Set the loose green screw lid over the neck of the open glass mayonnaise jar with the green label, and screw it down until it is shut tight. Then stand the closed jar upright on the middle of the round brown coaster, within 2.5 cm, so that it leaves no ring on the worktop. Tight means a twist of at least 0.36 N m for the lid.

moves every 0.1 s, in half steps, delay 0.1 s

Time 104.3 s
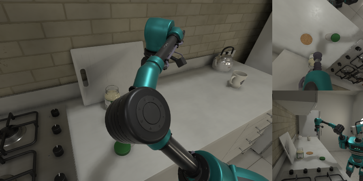C535 R518572364500600500470500405040e503548296

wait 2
R504504499500500498500
R509512496499500494500
R514518495498498489500
R518526492497498485500
R528532488498498481500
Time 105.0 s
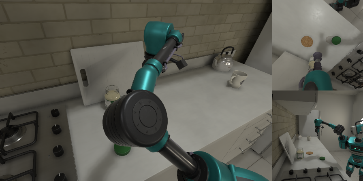C535 R520575363506600499471501404040e502549296

R535536484497498477500e475532492
R540540477494496474500e471538491
R548544470491496469500e470542487
R556546464490494465500e471546485
R562546457486492462500e469554482
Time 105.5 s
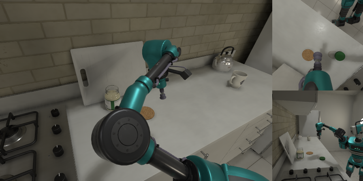C535 R533587356533594494475503403040e494560292

R569540451483490459500e469560484
R576526458485490459500e470568495
R576498483493490461500e477570519
R566462518502488464500e486568544
R554428548515486464500e494562568
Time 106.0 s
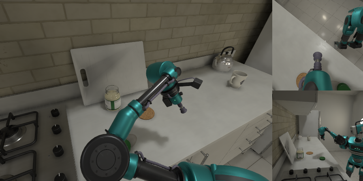C535 R551591349562578490484501401040e488574292

R541402563521486462500
R530380563523484456500e515560586
R516366555519482447500e524584600
R493358548513482435500e535576595
R467354537507484426500e545570587
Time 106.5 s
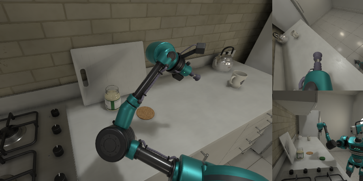C535 R559560364588545512503520402040e490590313

R433358529499486416500e554572583
R399372527492492406500e564568579
R366396526485500398500e576566578
R346428525482510395500e589558577
R349462520483524399500e598544573
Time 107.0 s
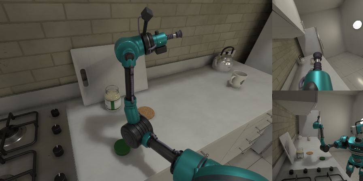C535 R533527371592466519521501402040e506607335

R371486508489534409500e606526566
R392502497497540417500e611508561
R404516496504542421500e619494555
R413530502512536423500e620478547
R418542501523526419500e621466537
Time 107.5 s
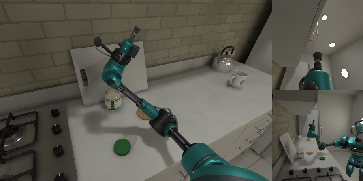C535 R501526372542409498481494402040e534613352

R409568468543518405500e619464526
R399604416563508398500e604470514
R404632385570500404500
R419652380570500414500
R433670394573512419500
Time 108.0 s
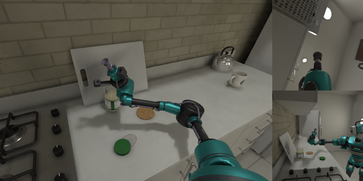C535 R476552353460422451491556418040e561605358

R442678425579534428500
R454658469582554448500
R467626509586560467500
R482600533587558480500
R495582548586554485500
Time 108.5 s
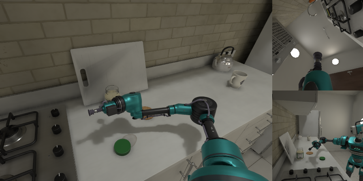C535 R463593342413495451508597476040e573600358

R507568555586550485500
R519554560581548486500
R525540559577544487500
R528528556571538488500
R529522552563534486500e515494495
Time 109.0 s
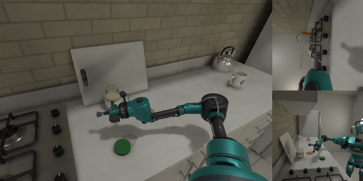C535 R466608358403526504525586544040e581594356

R530516546557534485500e513502497
R532510540553532486500e511504498
R532506536547528482500
R533502533543528482500
R537500527539526483500
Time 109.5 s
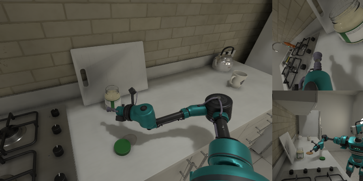C535 R475611369415527545552550569040e585593354

R536498523535524484500e506504499
R534498520531522483500
R533496518528520484500
R531496516525518483500
R528494511520516486500
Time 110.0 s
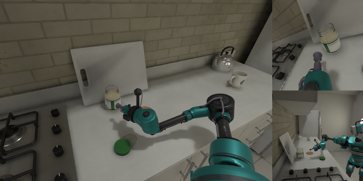C535 R485611375431521569572518567040e587593354

R525496508517514488500
R521496507515512489500e504510501
R518496504510510492500e502508499
R512498503507508496500
R508500502505504495500
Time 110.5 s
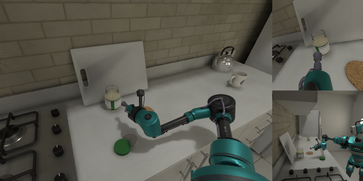C535 R491610377441518579580502560040e588593353

hold
hold
hold
R496510507
R490522514
R483540527
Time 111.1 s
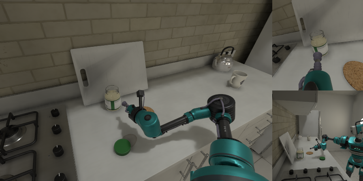C535 R491611378442517580581500559040e587593353

R477554536
R474554539
R475548537500500500460
R478532534
R478516532
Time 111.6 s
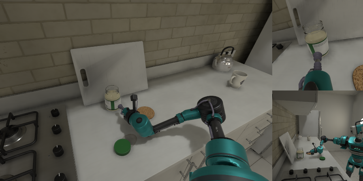C535 R485624388442517580581500559040e580597356

R481508526
R485504519
R490502514
R491502512
R491504510
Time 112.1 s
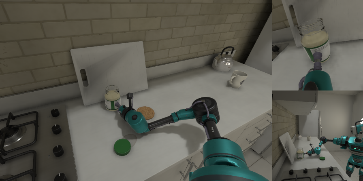C535 R480626394442517580581500559000e576600357

R494502509
R496500507
hold
hold
R497500503
R496502507
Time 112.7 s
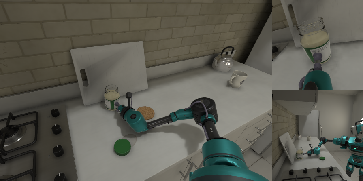C535 R479626395442517580581500559000e575601357

R497502505
hold
hold
hold
hold
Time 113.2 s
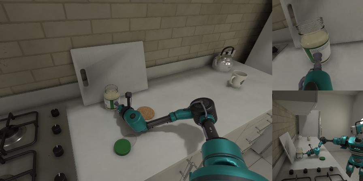C535 R479626396442517580581500559000e574601357

R503498497
R506498491
R512498482
R518498476
R523498471
R525498465
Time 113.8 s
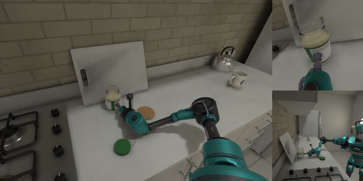C535 R481626393442517580581500559000e576600357

R528500461
R527500463
R524498469
R519498474
R512500482
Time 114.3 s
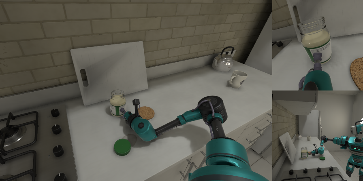C535 R488626383442517580581500559000e582597355

R507500487
hold
hold
hold
R502498499498500500530
hold
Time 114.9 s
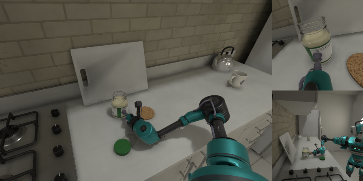C535 R490626380442517580581500559000e583596355

hold
hold
R500500500
hold
R503500497
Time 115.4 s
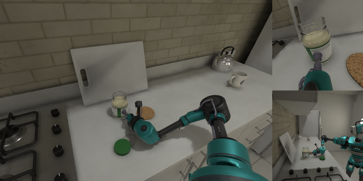C535 R490626380442517580581500559040e583596355

R509494488
R512474484
R509444488
R504424493e521492491
R501418496
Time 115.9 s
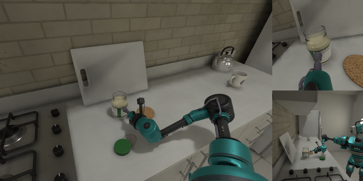C535 R492618377442518580581500559040e586593354

R502428499
R500450500
R500474500
R500490500
hold
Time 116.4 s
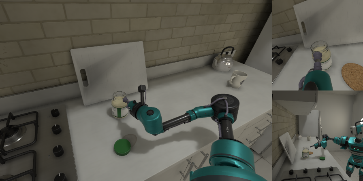C535 R492604377442518580581500559040e589592352

hold
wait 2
R496498499504496499500
R488490497509490496500
R483482494514484493500
R476476488518478492500e504484499
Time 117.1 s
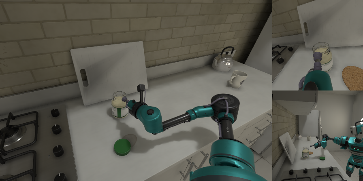C535 R490601376437514576577494564040e589592352

R471472485523470489500e503480497
R464468477532464485500e505478497
R460466468540458481500e503476497
R459468457545452476500e499474496
R459472447552448471500e497468495
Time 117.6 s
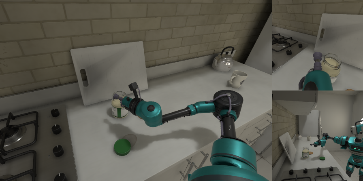C535 R481594370418506557552465578040e589587352

R459482437559442467500e495464495
R464494428565438462500e491464496
R471506423567436458500e486464497
R481522424570432455500e482460496
R491538426573430452500e476460496
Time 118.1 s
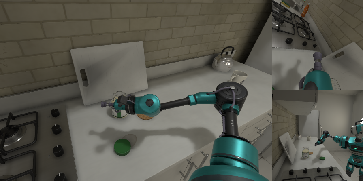C535 R472592351402518511490416553040e587577351

R504550433574430450500
R514556442570428449500
R525560457566430448500e461472501
R534560471560432448500e458476502
R541554483556436447500e457476500
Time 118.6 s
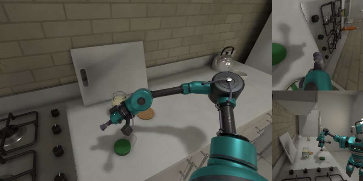C535 R475607336428566480441425470040e579567350

R543546494549440448500e455480500
R543538502542444452500e455484500
R539528507535450455500e459486501
R535520510531458458500e459488499
R530514511525464463500e465494500
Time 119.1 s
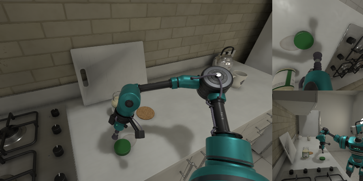C535 R486617336475596488449476417040e567563350

R524506512520472470500e471496499
R518504510514478477500e478496499
R513502507510484482500e484498500
R507500504507492489500
hold
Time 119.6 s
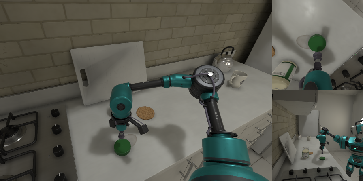C535 R491619338499600500467499406040e560562350

hold
R500500500500500500500
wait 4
R500512500
R502524499
R502536499
R502544499500500500460
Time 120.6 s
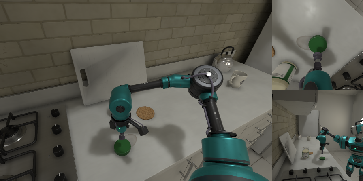C535 R492621338500600500467500406040e559562351

R500544498
R500538500
R500528500
R500520500
R500516500
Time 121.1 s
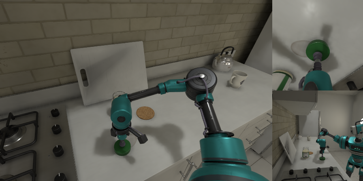C535 R492632338500600500467500406000e557565352

R500514500
hold
hold
R500506500
hold
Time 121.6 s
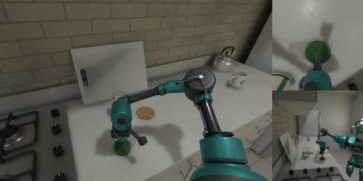C535 R492634338500600500467500406000e557566352

R500504500
R500494502500502500500
R498476508500508500500
R497448520500516500500
R497428532500522500500
R496418544500526500500
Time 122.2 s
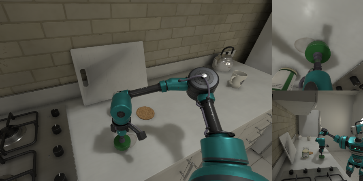C535 R491626341500600500459500409000e558564352

R493412554500528498500
R492410558500528498500
R492414560500528500500
R489426571500530500500
R488440584502532500500
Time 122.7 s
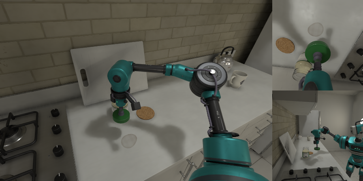C535 R489602357500600499436499423000e560558349

R486466593502532500500
R487488600502530499500
R487502598502526499500
R489508588502524500500
R493514562502516500500
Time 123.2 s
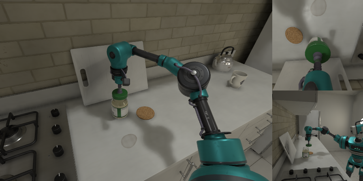C535 R486596382500600499417500444000e548558347

R495518538502510500500
R498520518
R499520504
R500514500
hold
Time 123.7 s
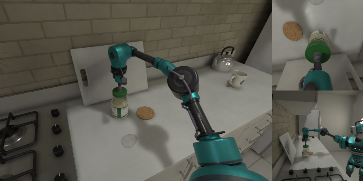C535 R485600389500600500414500449000e542562348

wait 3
R500502500
R498506500
R496510499
R498510500
R500510500
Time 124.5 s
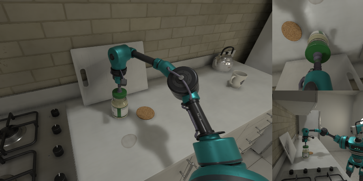C535 R485602389500600500414500449000e542563349

R500510500
R500510500
R500508500
R500508500
R500510500
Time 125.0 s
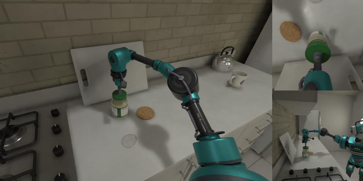C535 R485604389500600500414500449000e543564349

R500508500
hold
hold
R500510502500512500500
R500516502500534500500
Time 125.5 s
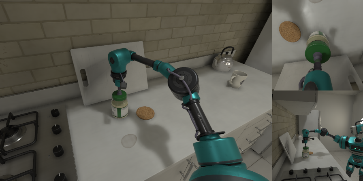C535 R485605389500600500413500450000e543564349

R500522502500564500500
R500526502499590498500
R500528502499606498500
R500528502500612500500
R500528502500612500500
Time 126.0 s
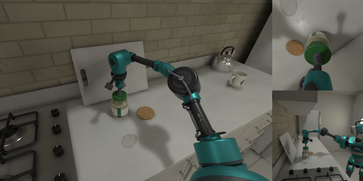C535 R485607389499600501405499532000e543562349

R499530504498612500500
R499530504499612498500
R499532504499612498500
R499534504499612498500
R499536504499612498500
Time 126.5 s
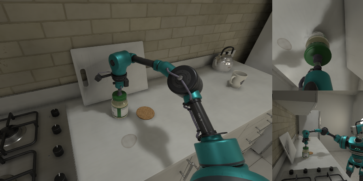C535 R485608389499600501480499598000e542560347

R499536506499612498500
R501538506499614498500
R501538506499612498500
R501538506497612497500
R501538506497612497500
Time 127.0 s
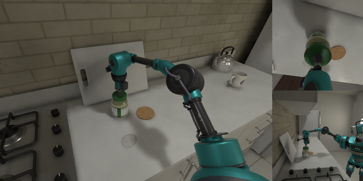C535 R485608389499600501568500574000e541558346

R501538506497612497500
R503538507497612497500
R503538505497612497500
R503538505497614497500
R503538505497614497500
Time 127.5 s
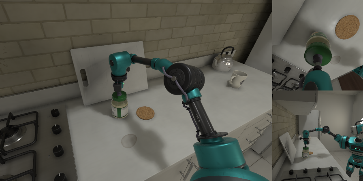C535 R484608389498600501595502468000e538554342

R503538505497606497500
R503538505497594497500
R503538505497584497500
R503540503497576497500
R503540503497570497500
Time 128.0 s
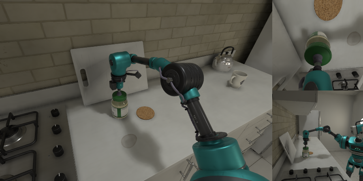C535 R484608389499600501546502411000e535553340

R503540503497564497500
R503540503497560497500
R503540503497554497500
R503540503497542497500
hold
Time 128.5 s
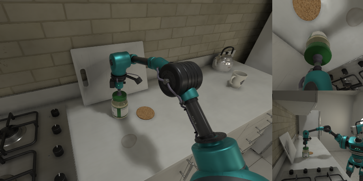C535 R484608389498600501497501400000e533551338

hold
R503538503
hold
R499508504498502500500
R501514502499504498500
R503504503e508504508
R504478501499502498500e515506514
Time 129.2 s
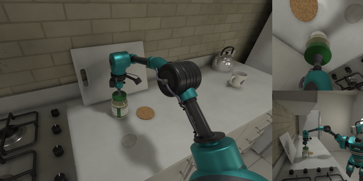C535 R484608389499600501492501400000e532551337

R520458503e532496512
R545448500e555484509
R570462500e577484512
R583476503e593494516
R588488502e593500514
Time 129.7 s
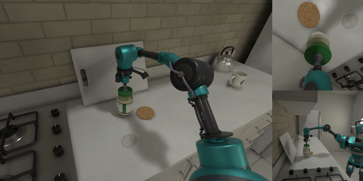C535 R494600390500600500491500400000e545549340

R588494500e583498503
R582494501e571494496
R569496502e557496493
R547502501e538498495
R523508499e517502498
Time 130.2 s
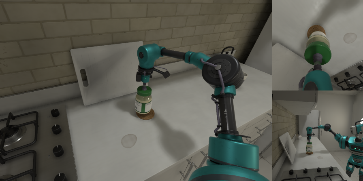C535 R516600391500600500491500400000e567549341

R506508499e504502499
hold
hold
R500494498
hold
R500498500
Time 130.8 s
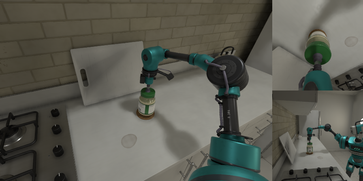C535 R519602391500600500491500400000e569549341

R500502500
R500506500
R500508498
R500508498
R500506498
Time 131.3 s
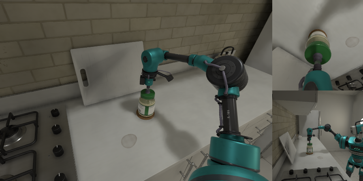C535 R519604391500600500491500400000e569550342

R500504500
hold
hold
R500506500500500500530
hold
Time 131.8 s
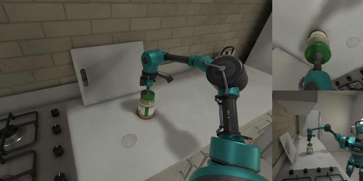C535 R519605391500600500491500400000e569550342

hold
hold
hold
hold
R500498500
R500488500
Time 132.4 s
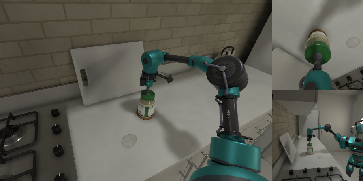C535 R519605391500600500491500400040e570550342

R501470494502500500500
R506450485506500501500
R511438472509500504500e532472471
R515438462513500505500e552482471
R515450464515500506500e553492478
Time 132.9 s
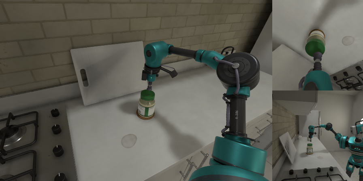C535 R521593386497600506491506401040e573546338

R510468474511500505500e537498484
R506484485e518500492
R501494494e504502499
hold
hold
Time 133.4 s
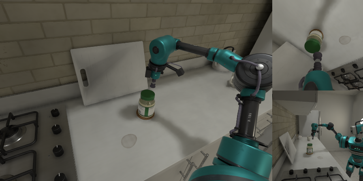C535 R522587381495599513490512401040e582545334

hold
hold
hold
hold
hold
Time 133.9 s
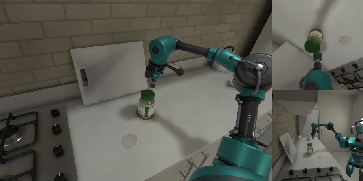C535 R522587381495599513490512401040e582545334

hold
hold
hold
hold
hold
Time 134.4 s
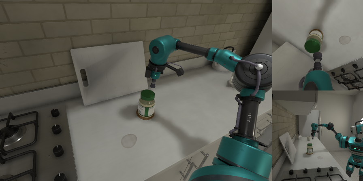C535 R522587381495599513490512401040e582545334

done
